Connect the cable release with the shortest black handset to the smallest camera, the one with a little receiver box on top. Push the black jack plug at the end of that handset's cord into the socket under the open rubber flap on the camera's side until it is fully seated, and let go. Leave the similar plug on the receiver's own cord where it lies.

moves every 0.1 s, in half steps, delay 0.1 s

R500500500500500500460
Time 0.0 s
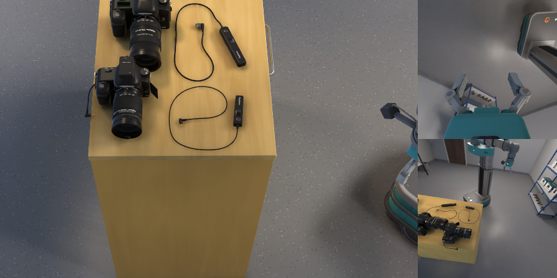C558 R608783412500600500569499572070e628734426

R488500507500492500460
R471500520500482500460
R446500533498468501463
R425500546498454501500
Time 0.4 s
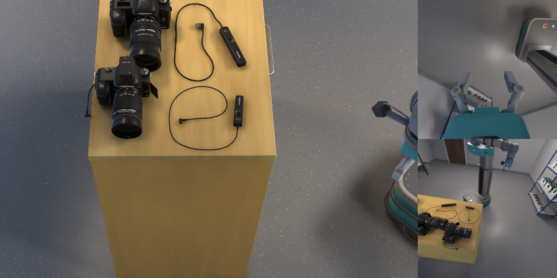C558 R602783416500600500559500581050e622734430

R416500554501448502500
R413500557503446501500
R414500554502446499500
R414500554500446500500
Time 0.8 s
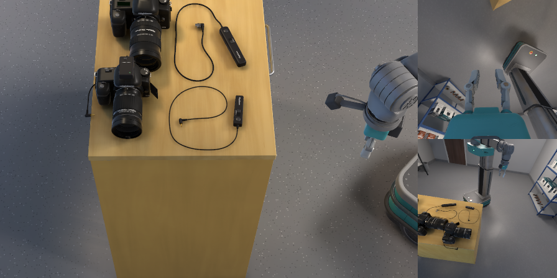C558 R583783428500600500523500597028e605734439

R412500555501446502500
R412500555501444502500
R414500554500444500500
R414500554500446500500
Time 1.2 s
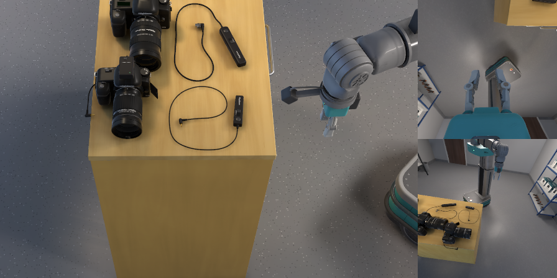C558 R564783440500600499482501598028e587734449

R414500554501446502500
R412500555503446501500
R413500557503444501500
R414500554500446500500
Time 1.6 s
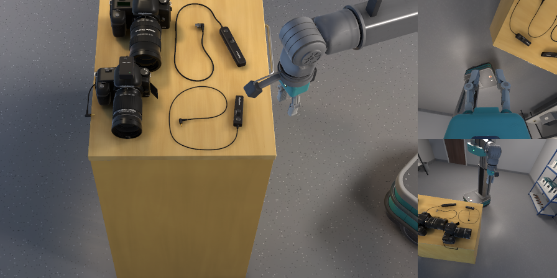C558 R545783452500600500444500583028e569734459

R414500554500446500500
R412500555501444502500
R414500554501444502500
R414500556500446500500
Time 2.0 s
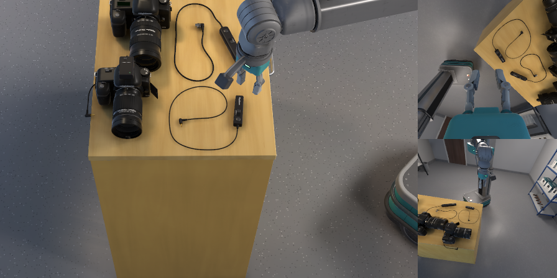C558 R526783464500600500415500553028e550734469

R414500554500446500500
R412500555501446502500
R414500554501446502500
R414500554503446501500
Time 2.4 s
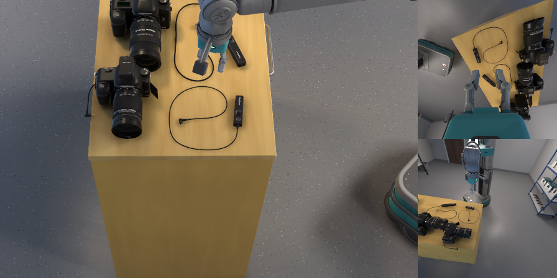C558 R505783477500600500401500510028e532734480

R424500548502452499500
R443500537500464500500
R467498521501478502500
R488498509501490502500
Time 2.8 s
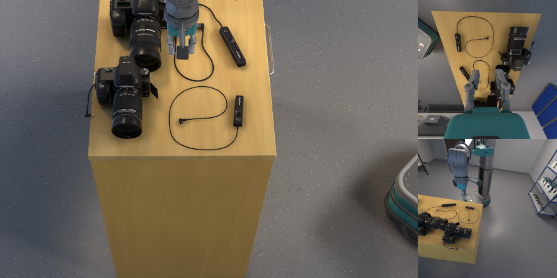C558 R494783484500600500401500488028e519734487

hold
hold
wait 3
R500502500
R500510500e498512501
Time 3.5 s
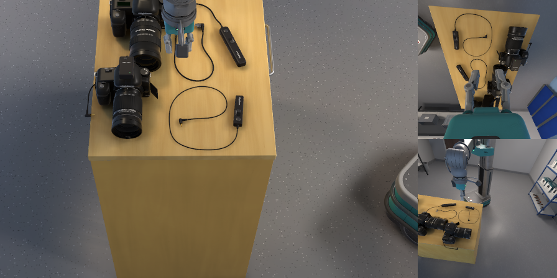C558 R494783484500600500401500487028e519734487

R500522500e498522501
R500534500e498534501
R500544500e498540501
R500554500e498544501
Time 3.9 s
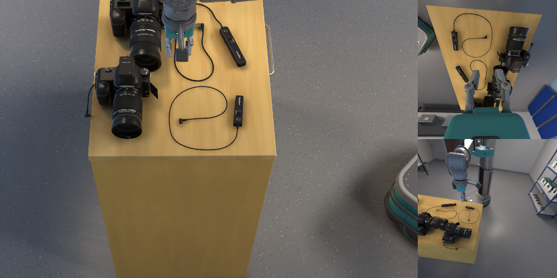C558 R494790484500600500401500487028e519741487

R500558500e498544501
R500558500e498544501
R500556500e498544501
R500558500e498544501
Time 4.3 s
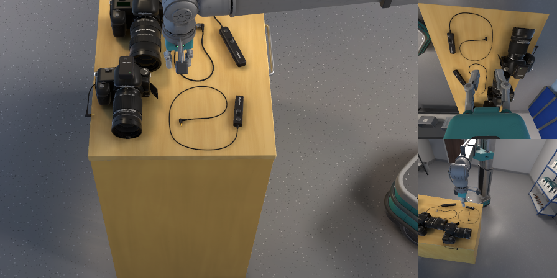C558 R494799484500600500401500487028e519751487

R500558500e500544500
R500556500e500544500
R500556500e500544500
R500558500e500544500
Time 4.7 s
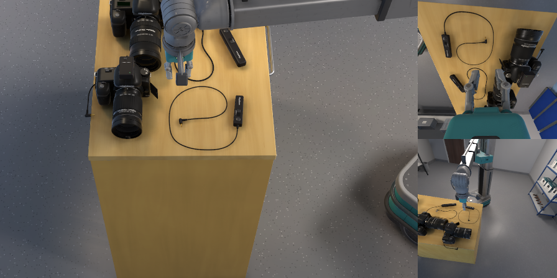C558 R494809484500600500401500487028e519761487

R500556500e500544500
R500556500e500544500
R500556500e500544500
R500556500e500544500
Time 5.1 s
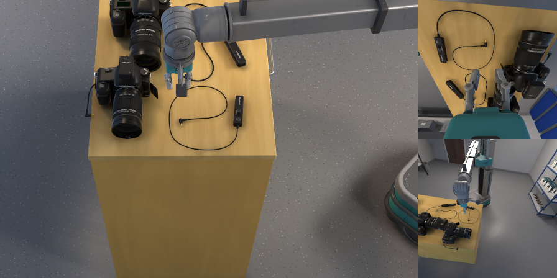C558 R494819484500600500401500487028e519771487

R502556499e500544500
R502554499e500544500
R500546500e500544500
R500534500e498536501
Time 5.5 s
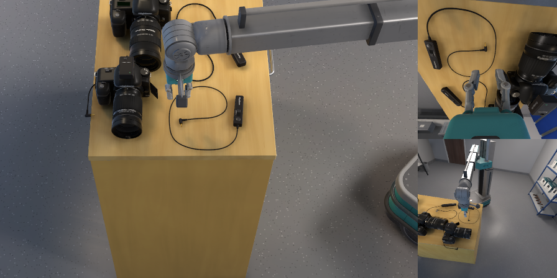C558 R494829484500600500401500487028e519781487

R500518500e498518501
hold
hold
hold
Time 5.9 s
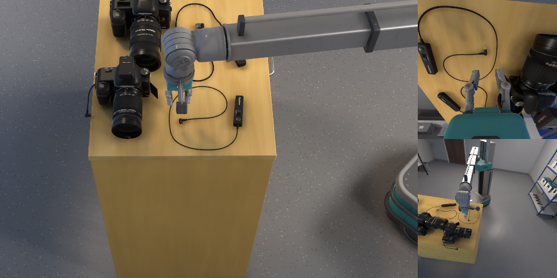C558 R494832484500600500401500487028e519784487

hold
R509498496499498498500
R515500494
R513500495500498500500
hold
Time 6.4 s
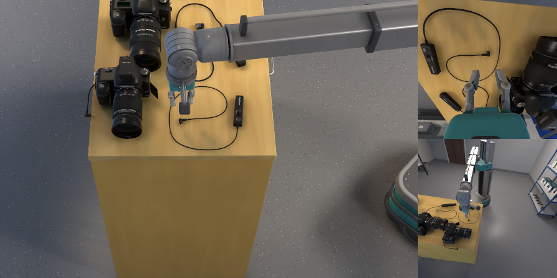C558 R496832483500600500401500485028e521784486

hold
hold
R500504500
R500516500e499516503
R500534500e501532502
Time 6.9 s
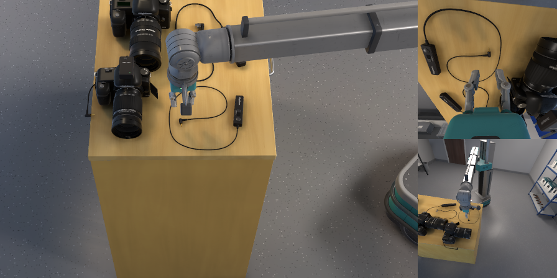C558 R497834483500600500401500485028e521785486

R500546500e500542500
R500550500e500546500
R500544500e500544500
R500532500e500532500
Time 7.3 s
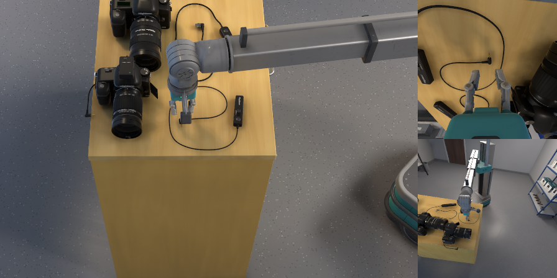C558 R496844483500600500401500485028e521795486

hold
hold
hold
hold
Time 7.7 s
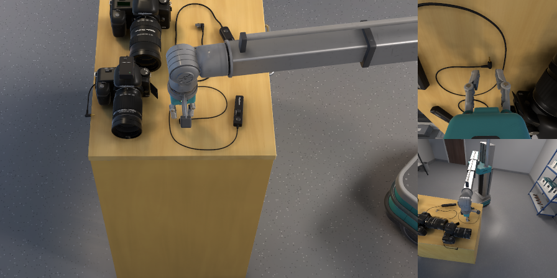C558 R496845483500600500401500485028e521797486

R500502500
R500504500
R500506500
R500506500
R500506500
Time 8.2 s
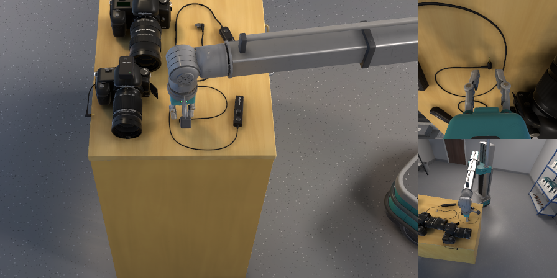C558 R496846483500600500401500485028e521798486

R500508500
R500508500
R500508500
R500508500
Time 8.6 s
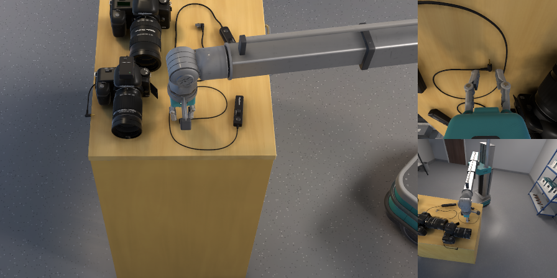C558 R496848483500600500401500485028e521800486

R500508500
R500506500
R498498501
hold
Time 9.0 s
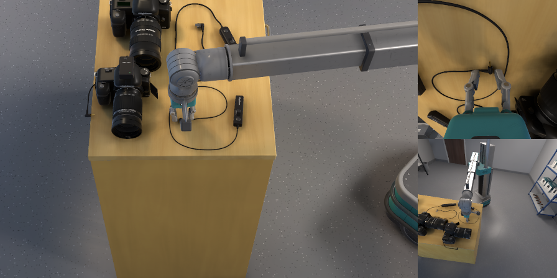C558 R497849483501600500401501485029e521800486

hold
hold
hold
R500500500500500500484
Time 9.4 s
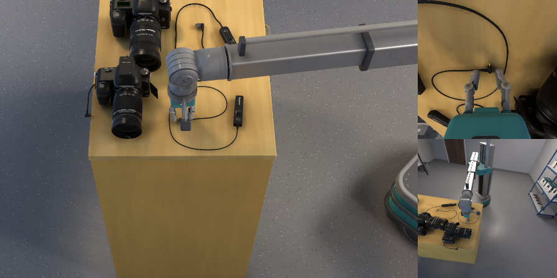C558 R496849483501600500401501485028e521800486

hold
hold
hold
hold
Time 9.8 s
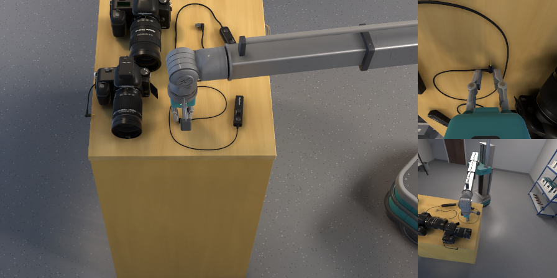C558 R497849483501600500401501485020e521800486

hold
hold
R497502499501500502490
hold
hold
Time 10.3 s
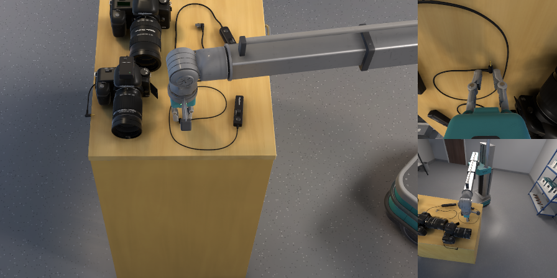C558 R497849483501600500401500485019e521800486

hold
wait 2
R498498501
R498490501e500488500
R498482501e500482500
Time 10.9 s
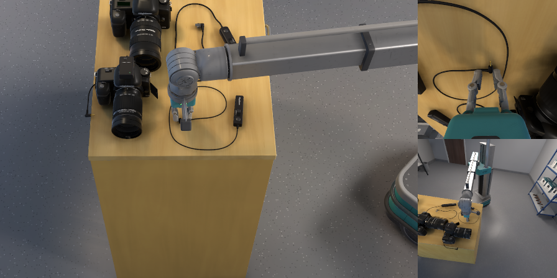C558 R496848483500600500401500485019e521799486

R502484499e500484500
hold
hold
hold
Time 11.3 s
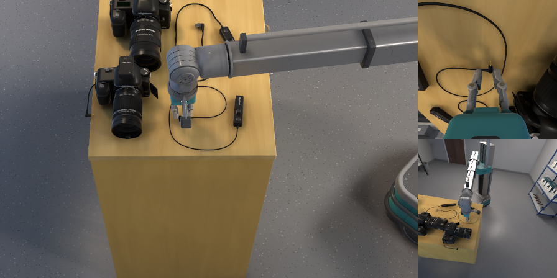C558 R496846483500600500401500485019e521797486

hold
R501498504499508498500
R501498508500516494500
R502500512499524492500
R503500514500532489500
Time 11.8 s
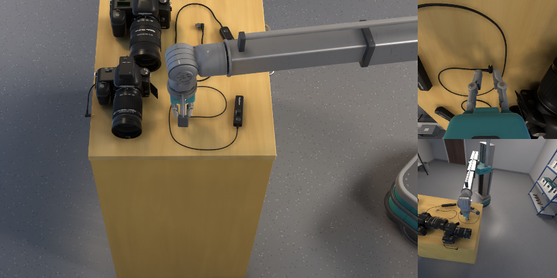C558 R497846485504600499400504496019e520797488

R504498516500534489500
R502498516498536490500
R499498515498536490500
R499498515498534490500
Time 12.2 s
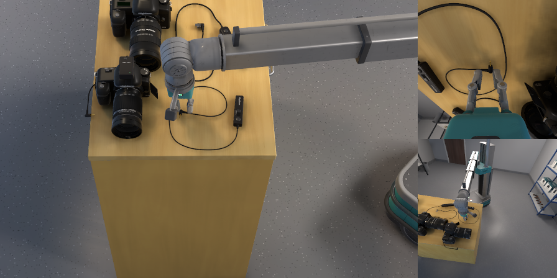C558 R497846488511599497403512523019e516797492

R499496515496534491500
R500496517495534491500
R496496517495536491500
R495496515494536490500
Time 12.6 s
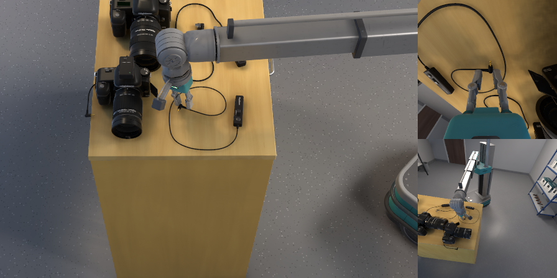C558 R497845492516598490413519546019e514797498

R495496515492534490500
R493496515493534492500
R493496515493536494500
R491496514491536493500
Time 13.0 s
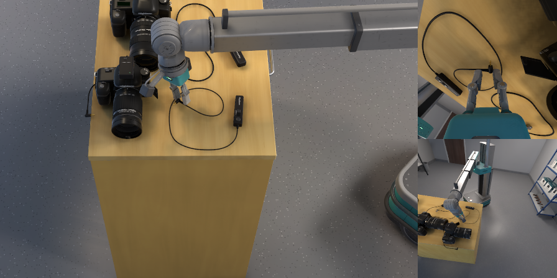C558 R495844495518596479433528568019e511797505

R491494514491534493500
R489494515492534495500
R489492515492536497500
R487494516490536497500
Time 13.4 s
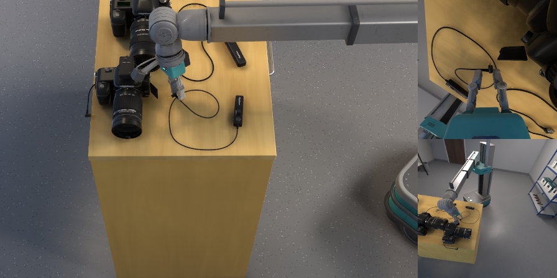C558 R493843498516594470451534580019e510797513

R485496516493536498500
R485498516496536500500
R483498517498536501500
R482498515500534500500
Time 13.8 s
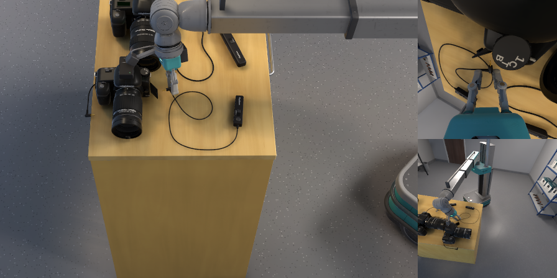C558 R490843502507593463474537589019e511797519

R485498512500528500500
R488498509501522502500
hold
hold
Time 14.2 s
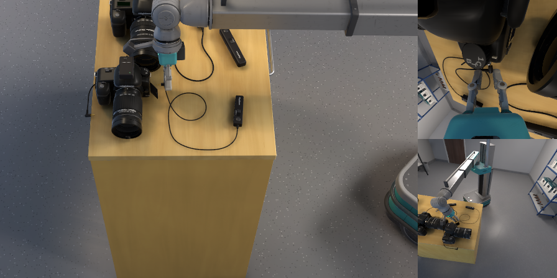C558 R487842504501593463489537592019e511797521

R500500500500500500500
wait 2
R494500500
R485500501
R483500500
R487500499
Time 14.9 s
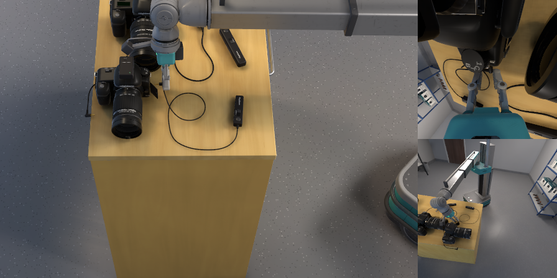C558 R485843504501593463489537592019e509797521

R491500499
R494500500
hold
hold
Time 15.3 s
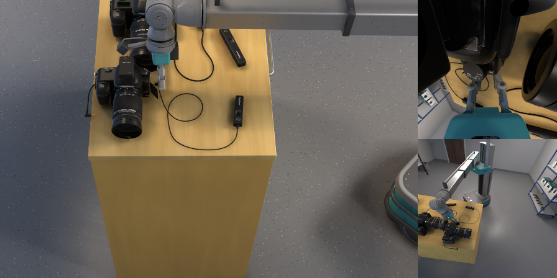C558 R483842504501593463489537592019e507797521

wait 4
R497500499
hold
R497502499502500499500
R497502499
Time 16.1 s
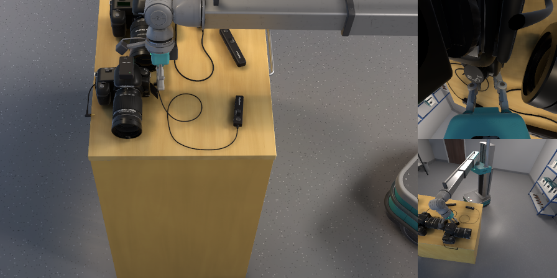C558 R483843504501593463489537592019e507797521

R497502499503500501500
R497500499504500500500
R497500499
hold
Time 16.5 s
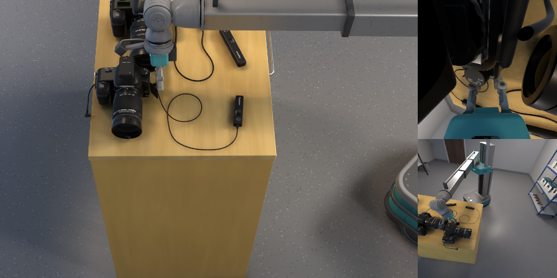C558 R482843504501594466489534593019e506797520

R496500500
R496500500498500501500
R494500500
hold
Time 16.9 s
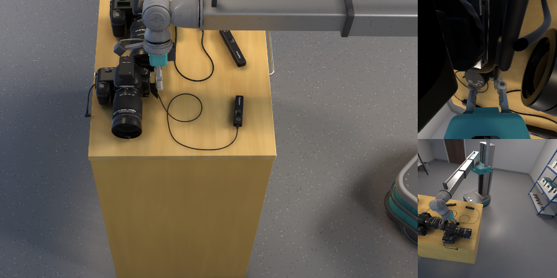C558 R481843504501594465489535593019e506797520

R494500500
hold
hold
hold
R497500499500500500510
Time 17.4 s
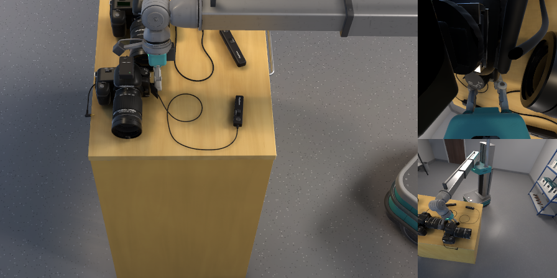C558 R481843504501594465489535593019e505797520

R500500500500500500506
hold
hold
R503500501
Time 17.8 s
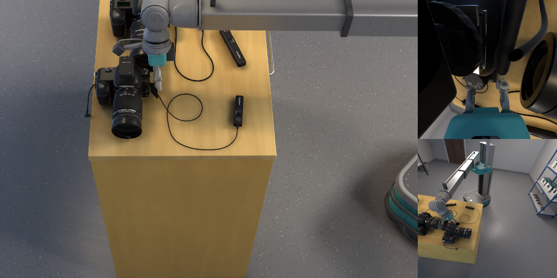C558 R481843504501594465489535593025e505797520

R503500503
R507500502
R511500500
R516500502
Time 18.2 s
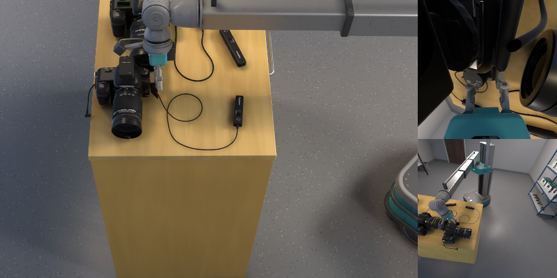C558 R482843504501594465489535593025e507797520

R520500503
R525500503
R526500505
R517500504
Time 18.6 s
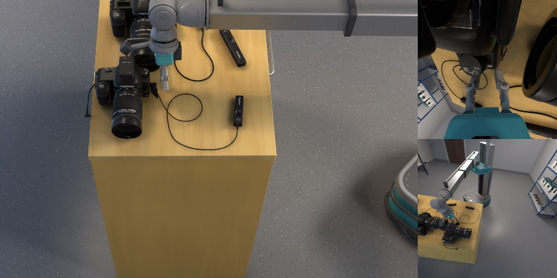C558 R487843505501594465489535593025e512797521

hold
hold
R499498498500510504540
R497496497497522510540
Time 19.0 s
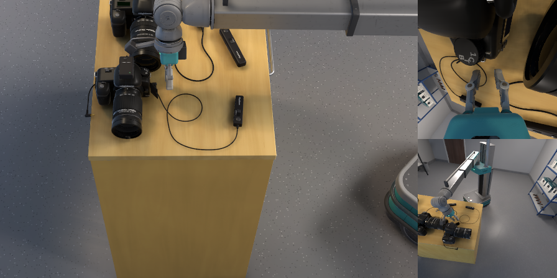C558 R488843505500594465490535593025e513797521

R497492497494534517540
R495490498492542523539
R496486495492546524500
R496482495492548524500
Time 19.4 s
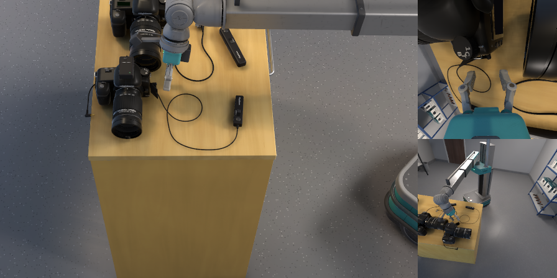C558 R487841504478591464510539591051e524797521

R496480495490548525500
R494476496490548525500
R494476496492546524500
R495474498492546524500
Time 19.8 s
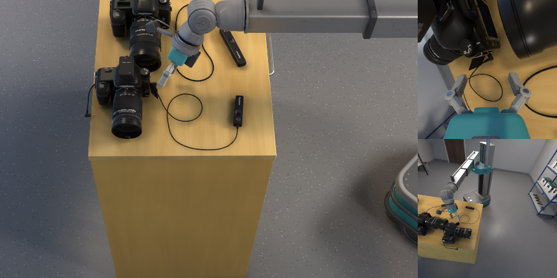C558 R486837503450582471533549581070e536797516

R497472497492548524500
R497470497492548524500
R497468497492548524500
R495466498490548525500
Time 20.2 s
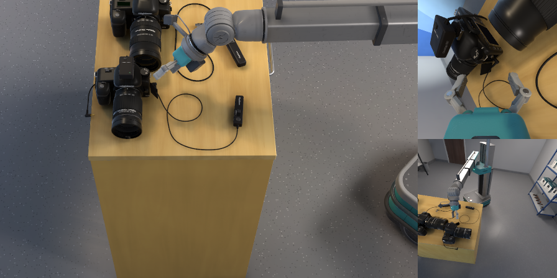C558 R485831503430570488549560563070e545797508

R497466497492546524500
R499468496492544524500
R497472497493538520500
R497480497495528515500
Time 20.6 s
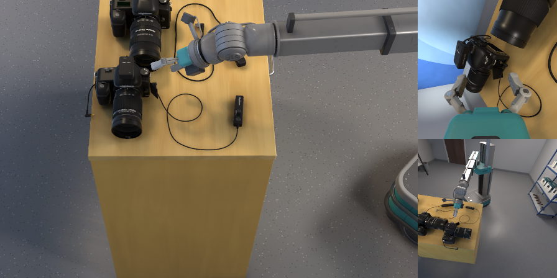C558 R484825503418556511555573541070e549797498

R497488499497516508500
hold
hold
hold
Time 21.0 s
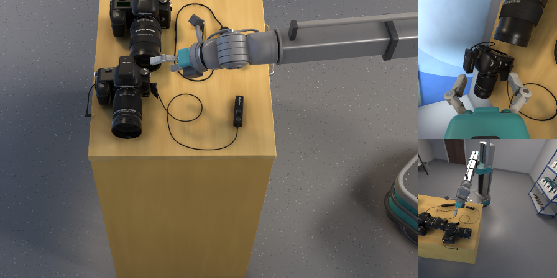C558 R483823502417552518555576534070e549797496

hold
R500502500
R500514500e500516500
R501532502e500532500
R500548500e500542500
R500556500e497546499
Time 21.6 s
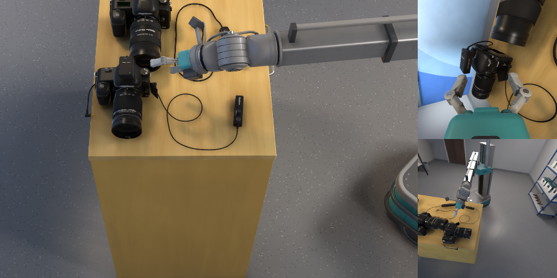C558 R484827502417553518555576534070e549803496

R502554499501500502500e497544499
R500550500e500544500
R500542500e502544499
R500526500e504530499
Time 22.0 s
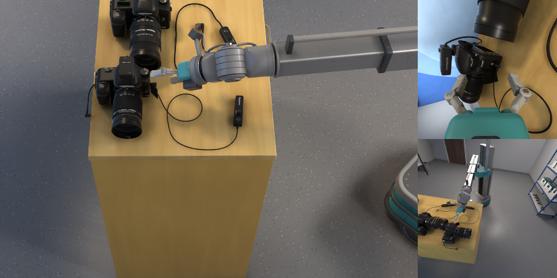C558 R483838502417553518556576534070e549813496

hold
hold
hold
hold
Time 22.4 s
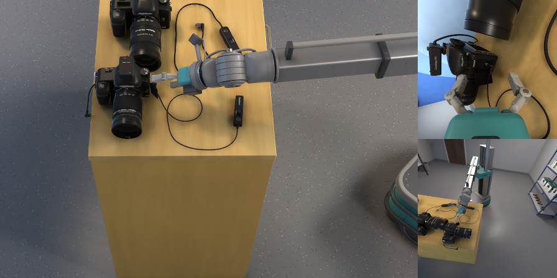C558 R484840502417552518555576534070e549815496

R498498501
R489498500502500499500
R480498499
R476498499504500500500
R476498499
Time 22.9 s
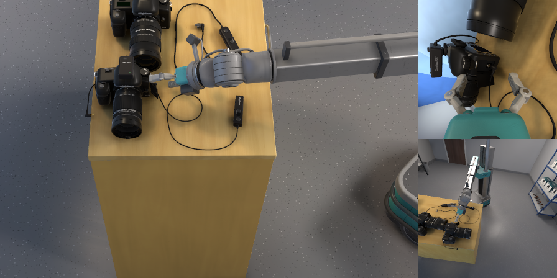C558 R481840502417552518555576535070e545814495

R485498499
R496498500
hold
hold
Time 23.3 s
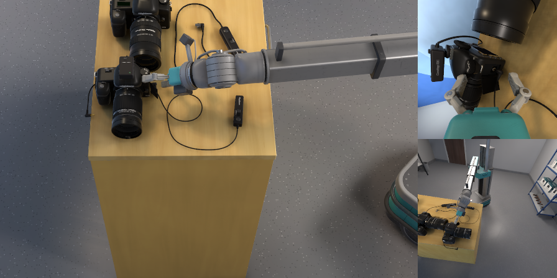C558 R478840502416551519555576536070e544815495

R500500500502500499467
R497498499
hold
hold
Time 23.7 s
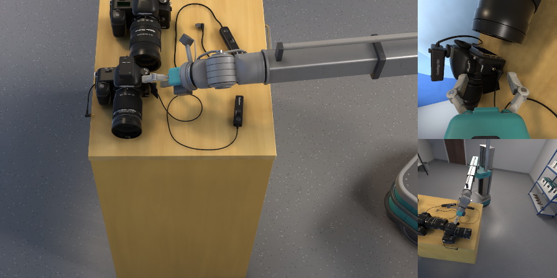C558 R478840502416551520555575537060e543815495

R500500500497496499500
R499504503495492498500
R500506504493488498500
R498508505496488500500
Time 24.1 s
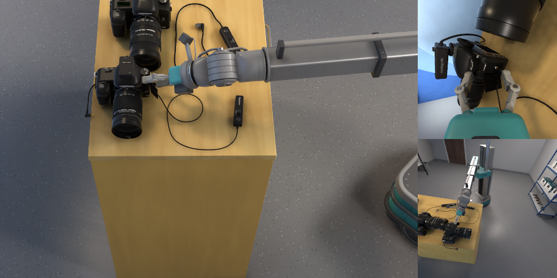C558 R478838501415551513552577537047e544814497

R496510506495488498500
R493512505495488498500
R493512505492488497500
R493510505492486497500
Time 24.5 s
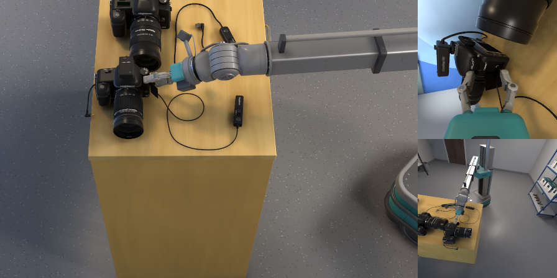C558 R478838501414550503547579538046e544815501

R491510505492484497500
R491510505492482497500
R491510505492480497500
R491510505492478497500
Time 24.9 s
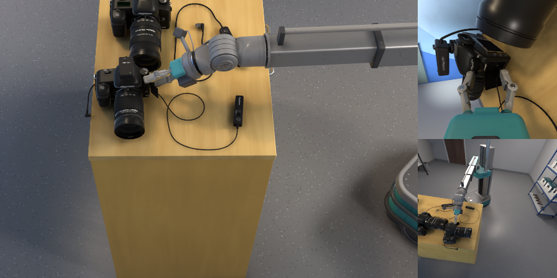C558 R478838502415551489543581540045e544814508

R490510506490478495500
R489510504490480495500
R489508504492484497500
R489506504493488498500
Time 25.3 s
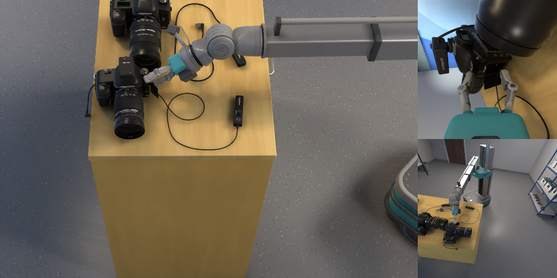C558 R478838502418551474539583540045e542814515

R488506502496492500500
R488506502
hold
hold
R496506500500500500500
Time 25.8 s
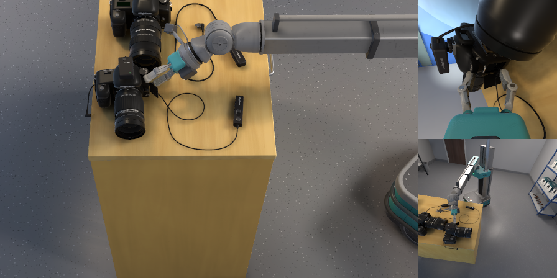C558 R478838502419551471538584540044e542814516

hold
hold
hold
R496506500499498498526
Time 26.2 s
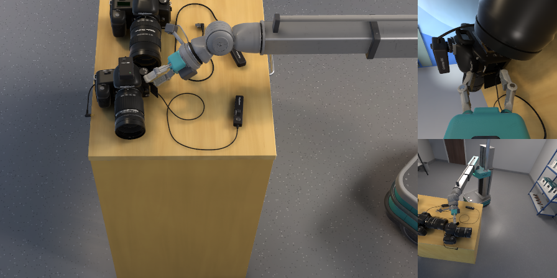C558 R478838502419550471538584540044e542814516

hold
hold
hold
hold
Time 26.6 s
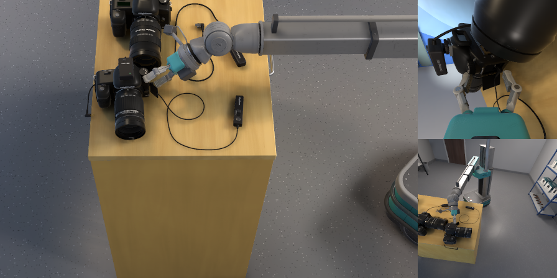C558 R477839502419551471538584540060e542814516

hold
hold
R501500502
hold
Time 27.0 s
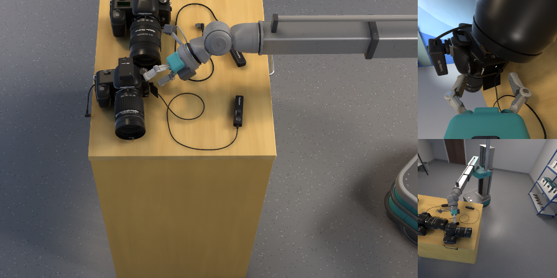C558 R477839502419551470538584540070e542814516

R503500503
R509500501
R509498501
hold
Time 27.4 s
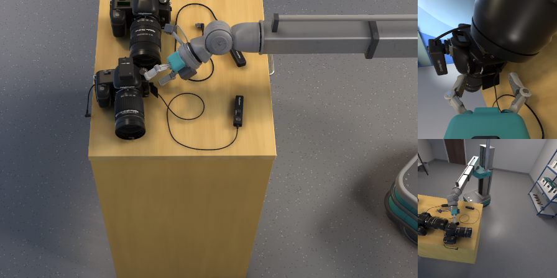C558 R479839502419551470538583540070e543814517

R502500499
hold
hold
hold
R498500501502502499500
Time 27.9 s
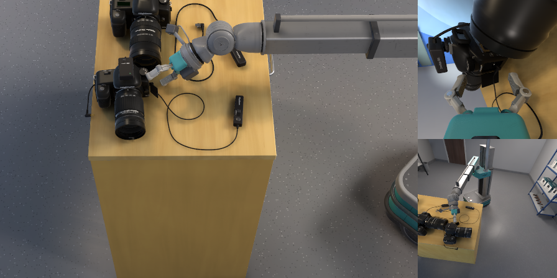C558 R479839502419551470538583540070e543814516

R498500501504504500500
R497502499507508502500
R497502497509512501500
R497502497509514501500
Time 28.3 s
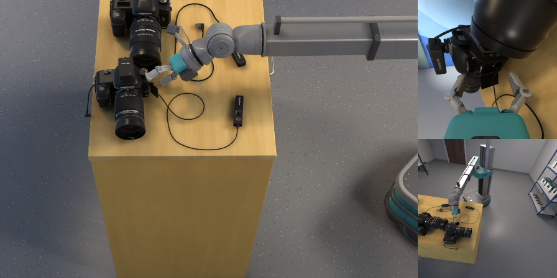C558 R478840502418552478540582541070e543814513

R497500497509512501500
R499500498507510502500
R500500500505508502500
R500500500503504501500
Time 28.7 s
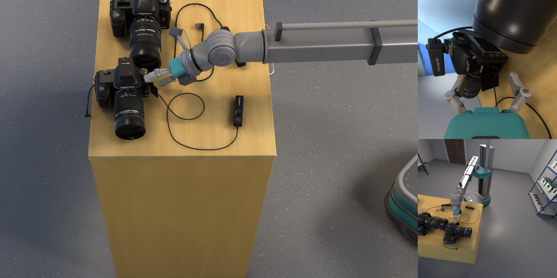C558 R478840502416552487543580542070e544814509

hold
R500498500
R500498500
R500498500502500499467
R500498500503502501500
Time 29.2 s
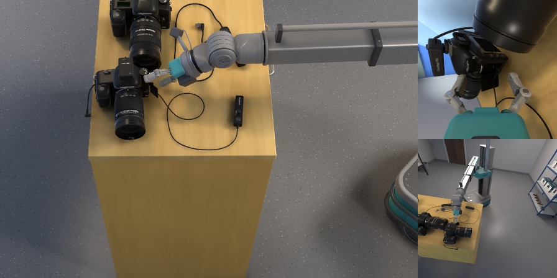C558 R478840502416552488543580543069e544814509

R499496498503504501500
R499498498503504501500
hold
R498504501500498500500
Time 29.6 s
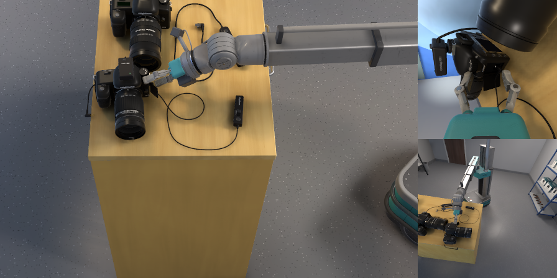C558 R478838501414551490542580543046e544814507

R499508503499492498500
R500512504498490494500
R500512504498492494500
R500512504500492494500
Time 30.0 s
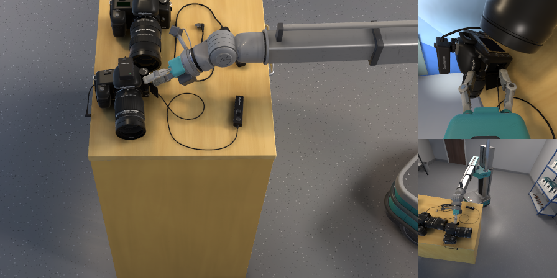C558 R478838501415550485539581543042e543814510

R499512503500492494505
R499512503500492494500
R499512503500490496500
R497512503500488496500
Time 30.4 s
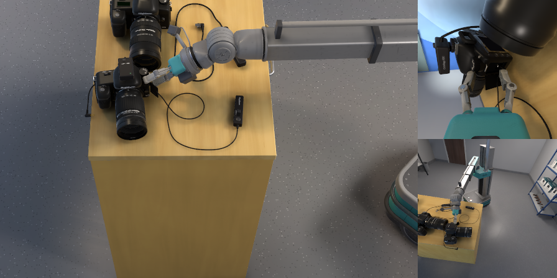C558 R478838502416550479538582544042e543814512

R497512503500488494500
R497512503500488494500
R497512503500486494500
R497512503495480491500
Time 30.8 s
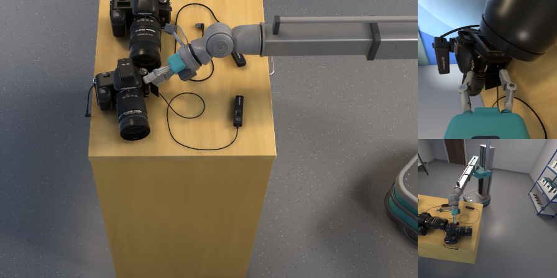C558 R478838502418550471535582545043e541814516

R494512502492474490500
R494508502494480496500
R494502502496492501500
hold
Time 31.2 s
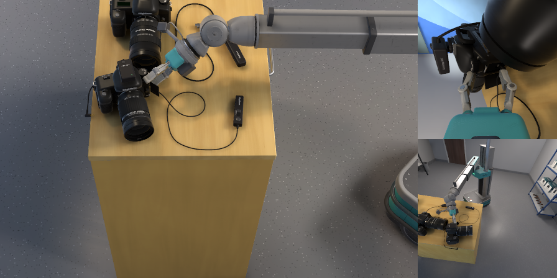C558 R478838502424550459531584545042e539814521

hold
hold
hold
R498504501500500500500
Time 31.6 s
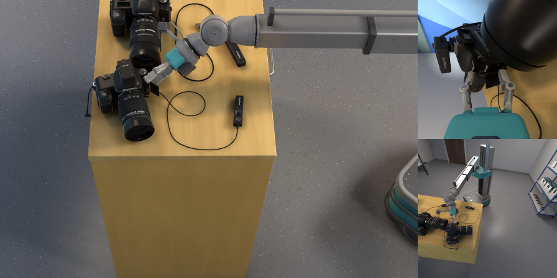C558 R478838502423549459530584544039e539814521

hold
hold
hold
R496504501500500500531
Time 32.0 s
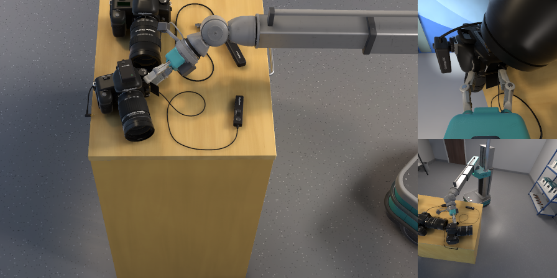C558 R478838502423549459530585544039e540814521

hold
R496504501501500497500
hold
hold
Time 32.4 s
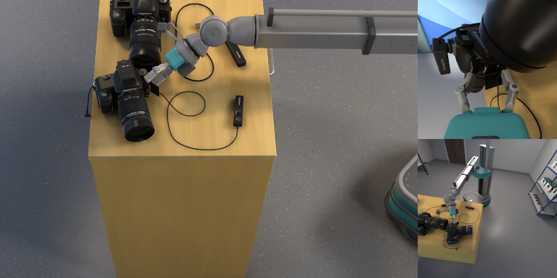C558 R477838502424550459531584544058e539814521

hold
hold
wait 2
R503500501
hold
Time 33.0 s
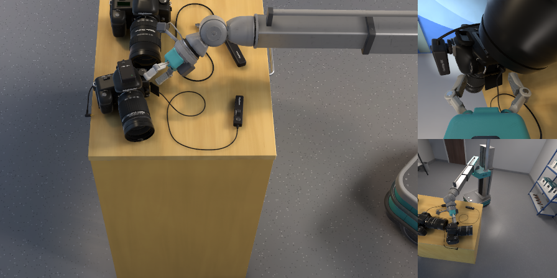C558 R477838502424550459531584544070e539814521

R507500502
R510500503
R510500503
hold
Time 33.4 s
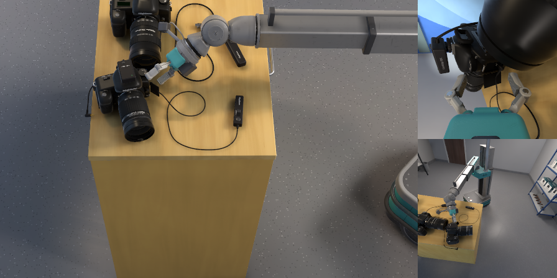C558 R479838502424550459531584544070e541814522

hold
R500500500503506503500
R498498501507512506500
R499496498511518506500
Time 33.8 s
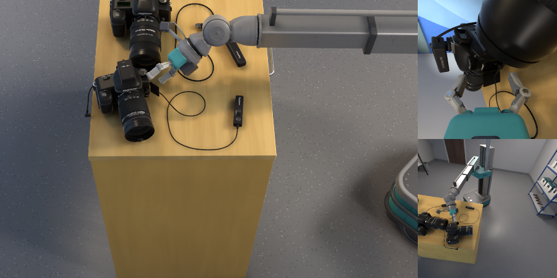C558 R479839503422549462531584545070e542814520

R497494499514524508500
R497492499514528508500
R498490501514528508500
R499492498512522508500
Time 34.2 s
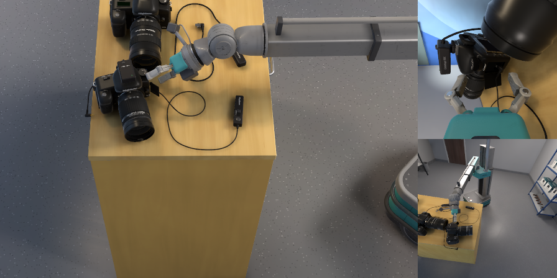C558 R478837503414548481535581547070e545814511

R499492498508516505500
R498496501
R500498500501502502500
R500500500
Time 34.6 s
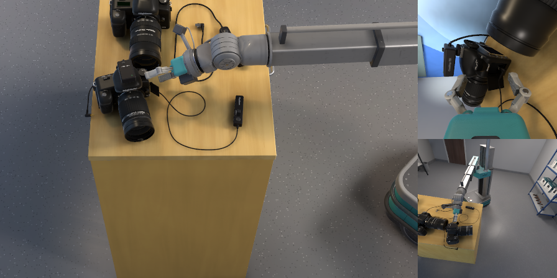C558 R478836503411545492537580547070e546814507

hold
hold
R500506500e499506498
R500516500e499516498
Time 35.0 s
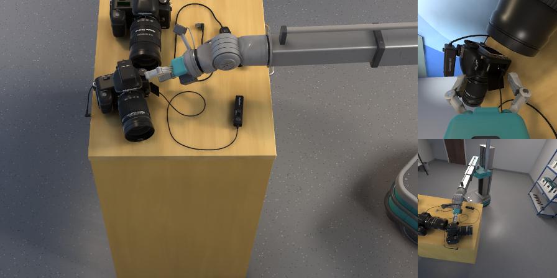C558 R478837503411545492536580547070e546815507

R500520500e499520498
R500512500
hold
hold
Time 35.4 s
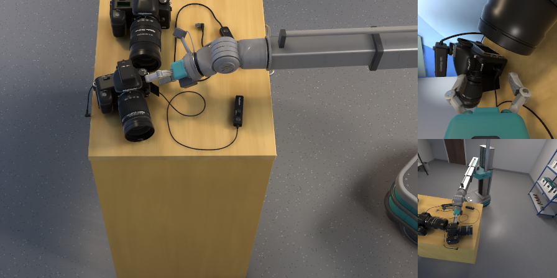C558 R478839503411545492536580547070e546817507

hold
R497502499499498498500
R495504498497494497500
hold
hold
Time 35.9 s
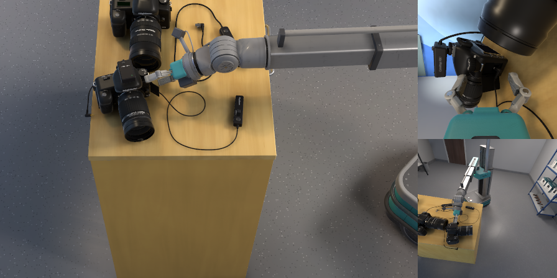C558 R477840502412546489536580547070e545817508

hold
R499500498500500500467
R497502499
hold
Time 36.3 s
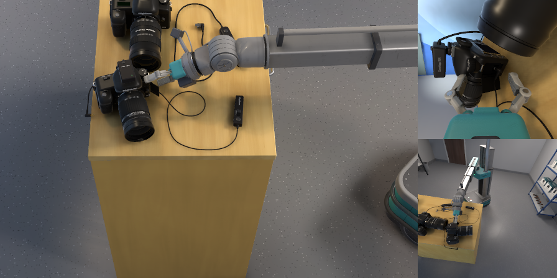C558 R477840502412546489536580547067e545817508

hold
R500498500500496500500
R501502502499494498500
R499506503499492496500
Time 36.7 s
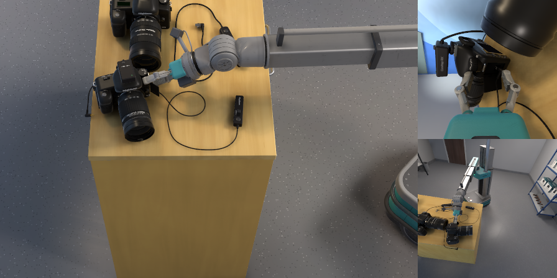C558 R477839502412545487534581547049e544817509

R497508503499492496500
R496510501499492496500
R494512502501494497500
R494512502501494497500
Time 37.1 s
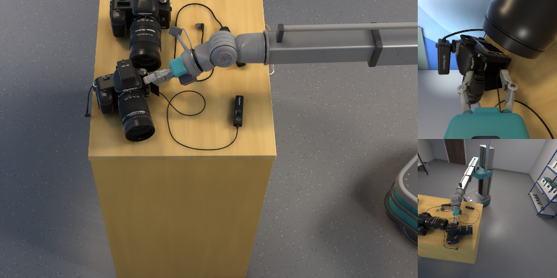C558 R477839502413545482532581548045e544817511

R494512502501492497500
R494512502501490497500
R494512502499490496500
R494512502499488496500
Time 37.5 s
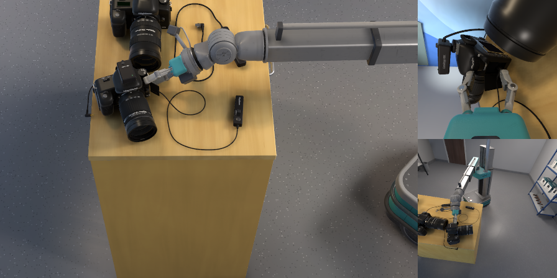C558 R477839502414545477530582549045e543817513

R494512502499488496500
R493514503496486495500
R493514503493484494500
R493514503493482492500
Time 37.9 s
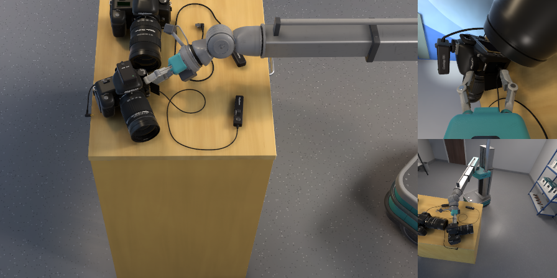C558 R477839502417545468526583549046e542818517

R493512503493482492500
hold
R492512501
hold
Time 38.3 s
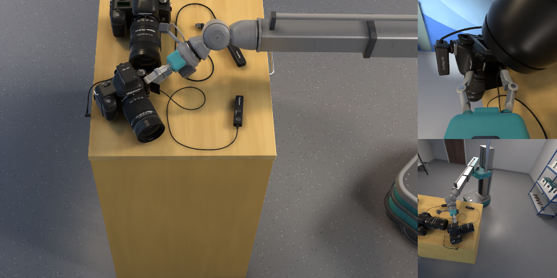C558 R477839502420545461524584548046e540818521

hold
hold
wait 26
R494508500500500500500
hold
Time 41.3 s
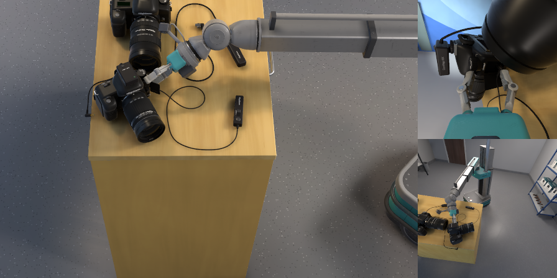C558 R477839502420545461524584548046e540818520

hold
hold
R494508500499498498525
hold
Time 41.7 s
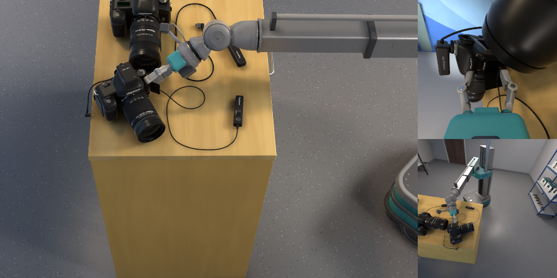C558 R477839502420545461524584548046e541818520

hold
hold
hold
hold
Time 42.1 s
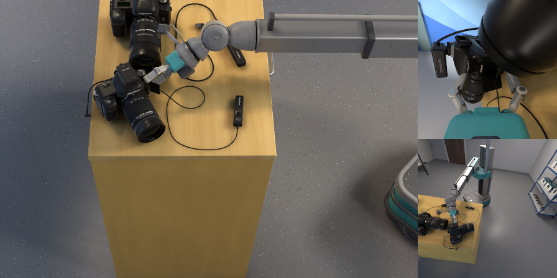C558 R476840502420545460524584548070e540818521

hold
R503502501501500497500
R503504503501498497500
R507504506501498497500
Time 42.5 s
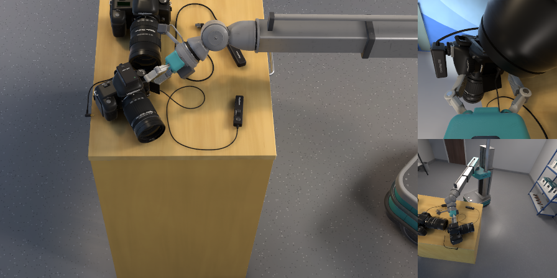C558 R477840502421546460525584548070e540818521

R511502506
hold
hold
R500500500
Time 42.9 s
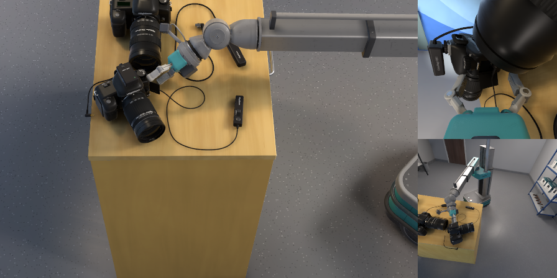C558 R478841503421547460525584549070e541818522

hold
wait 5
R510494505499500503500
R523488510498500505500
R535482514495500510500
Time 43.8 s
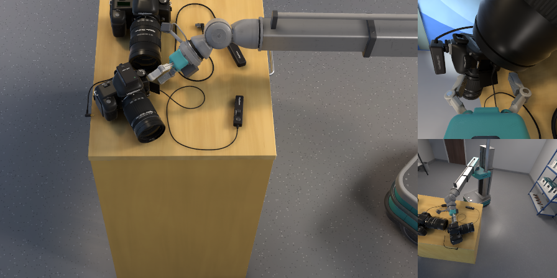C558 R481840504420545460524585548070e544817523

R538478515494500513500
R523486510
R508494503499500503500
hold
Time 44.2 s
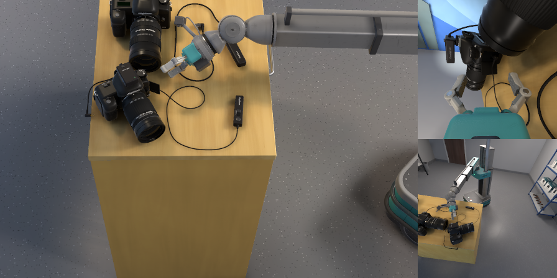C558 R486837506418539459519587546070e550817525

hold
R512490493496502506460
R527482481494504511460
R539480462494508513460
R540484442497512508460
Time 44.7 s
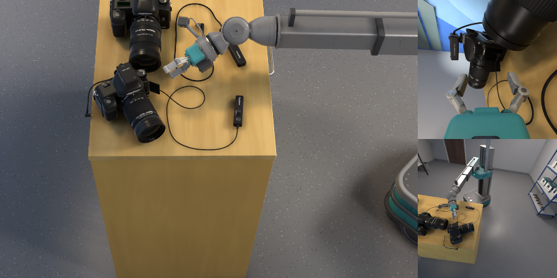C558 R489834503415534459515589543061e557818521

R537496424498514501460
R530508416502514495466
R512524420504512488500
R496530433506510483500
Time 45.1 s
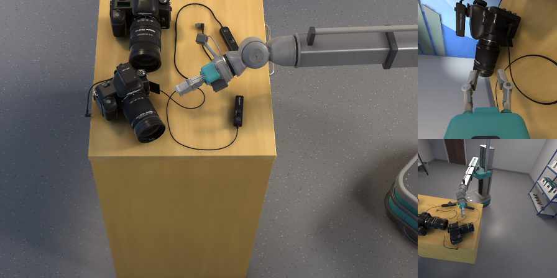C558 R497834487412535468520589541025e564818502

R480528454505506485500
R473518470504504488500
R475510480
R482502486
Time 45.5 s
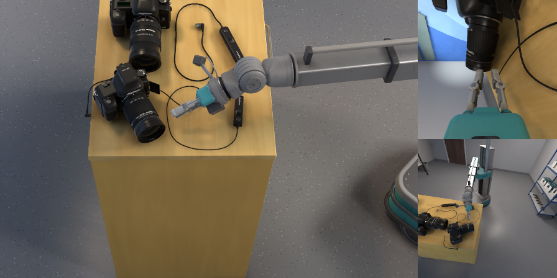C558 R492840478415545473531585543014e558818493

R484498491
R483500494
R478500493
R478498493
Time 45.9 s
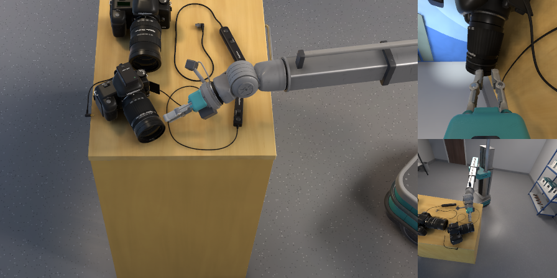C558 R488840476415545473531585543014e554818491

R478498493
R476500492
R473500491
R473500491
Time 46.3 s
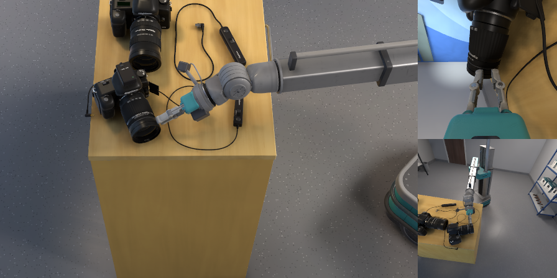C558 R483840474415545473531585543014e549818490

R478500493
R481500495
R488500496
R493500498
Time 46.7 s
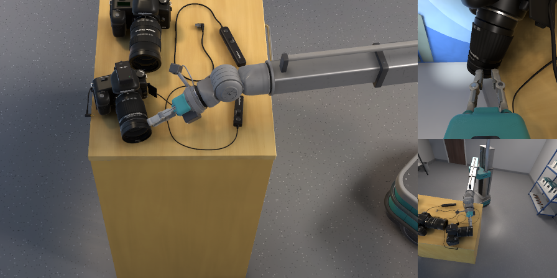C558 R479839473415545473531585543014e545818489

R504498500
R514494503499502503500
R530486506498502507500
R539484507497500510500
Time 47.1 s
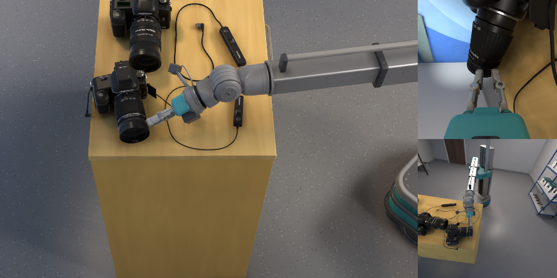C558 R481839473414543474530585542014e549817489

R527490504
R510496503499500503500
hold
hold
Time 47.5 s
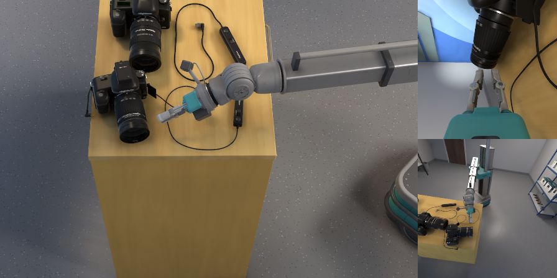C558 R485837474412540473527587541014e553817490

R510500503500500500540
R519500505500500500540
R529500508500500500540
R531500509500500500540
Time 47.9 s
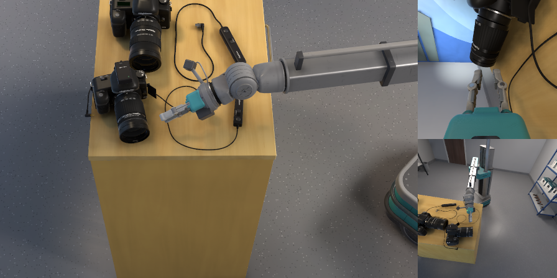C558 R489837475412540473527587541027e556817491

R529500508501500502540
R522500507501500502535
R512500504
hold
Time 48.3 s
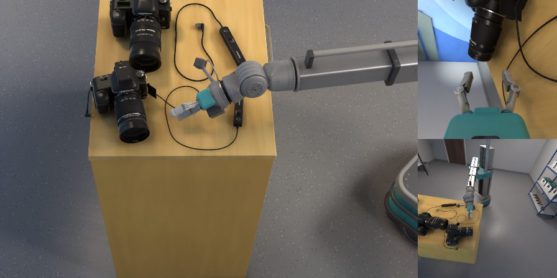C558 R494837476412539473526587542060e561818492

hold
hold
R500498500
R500492500e498492501
R500480500e498480501
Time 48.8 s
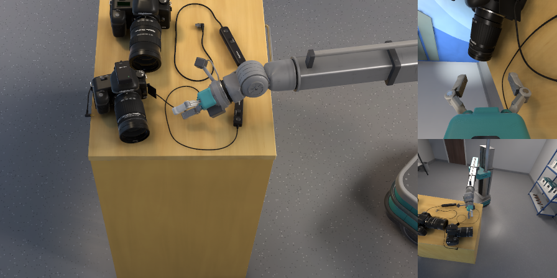C558 R494837476412539473526587542070e561817492

R500466500e498466501
R500454500e501460502
R500444500e503456501
R500442500e503456501
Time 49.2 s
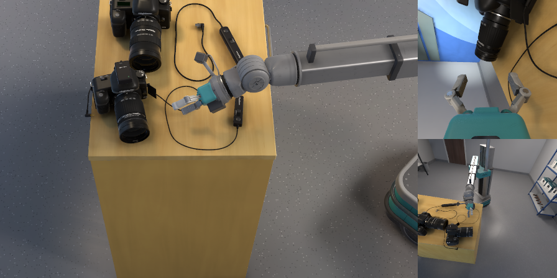C558 R494829476412539473526587542070e561809492

R500448500e501456502
R500450500500500496500e501456502
R500448500e501456502
R500448500e501456502
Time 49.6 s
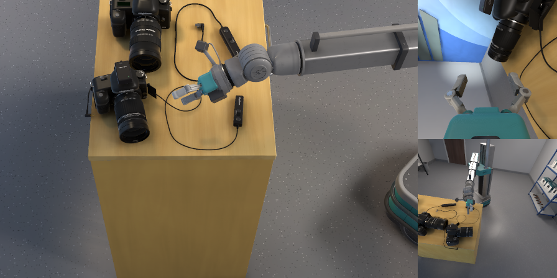C558 R494819476412538473525588541070e561799492

R500450500e501456502
R500450500e501456502
R500450500e501456502
R500452500e500456500
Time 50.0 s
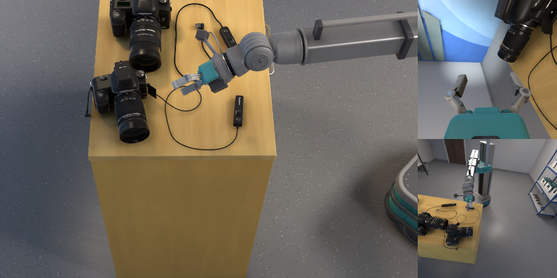C558 R494809476412538473525588541070e561789492

R500460500e498456501
R500474500e500470500
hold
hold
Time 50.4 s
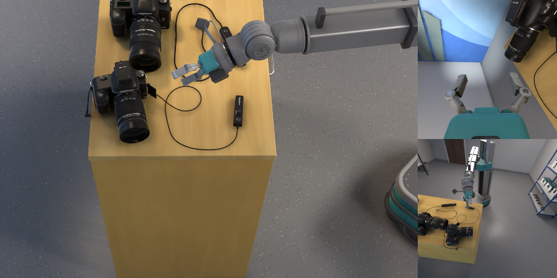C558 R494802476412540473527587541070e561782492

hold
hold
hold
hold
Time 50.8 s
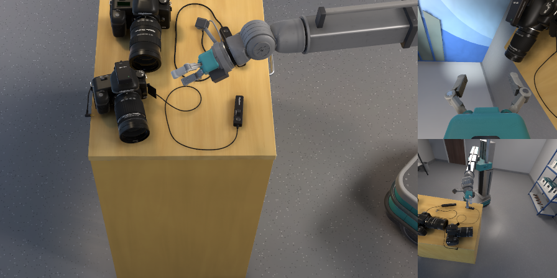C558 R494802476412540473527587541070e561783492

hold
hold
hold
hold
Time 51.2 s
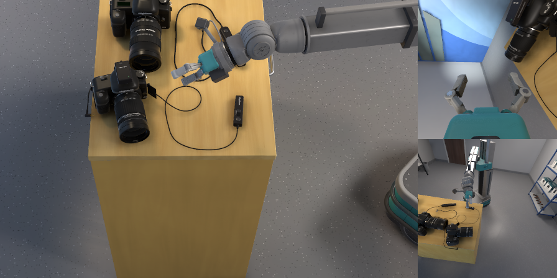C558 R494802476412540473527587541070e561782492

hold
hold
hold
hold
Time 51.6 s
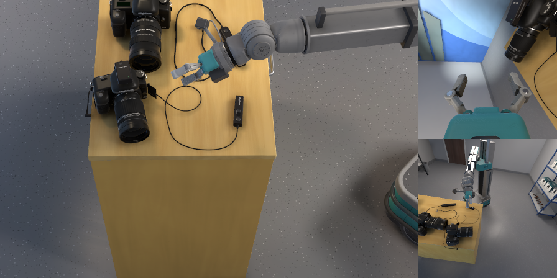C558 R494802476412540473527587541070e561782492

done
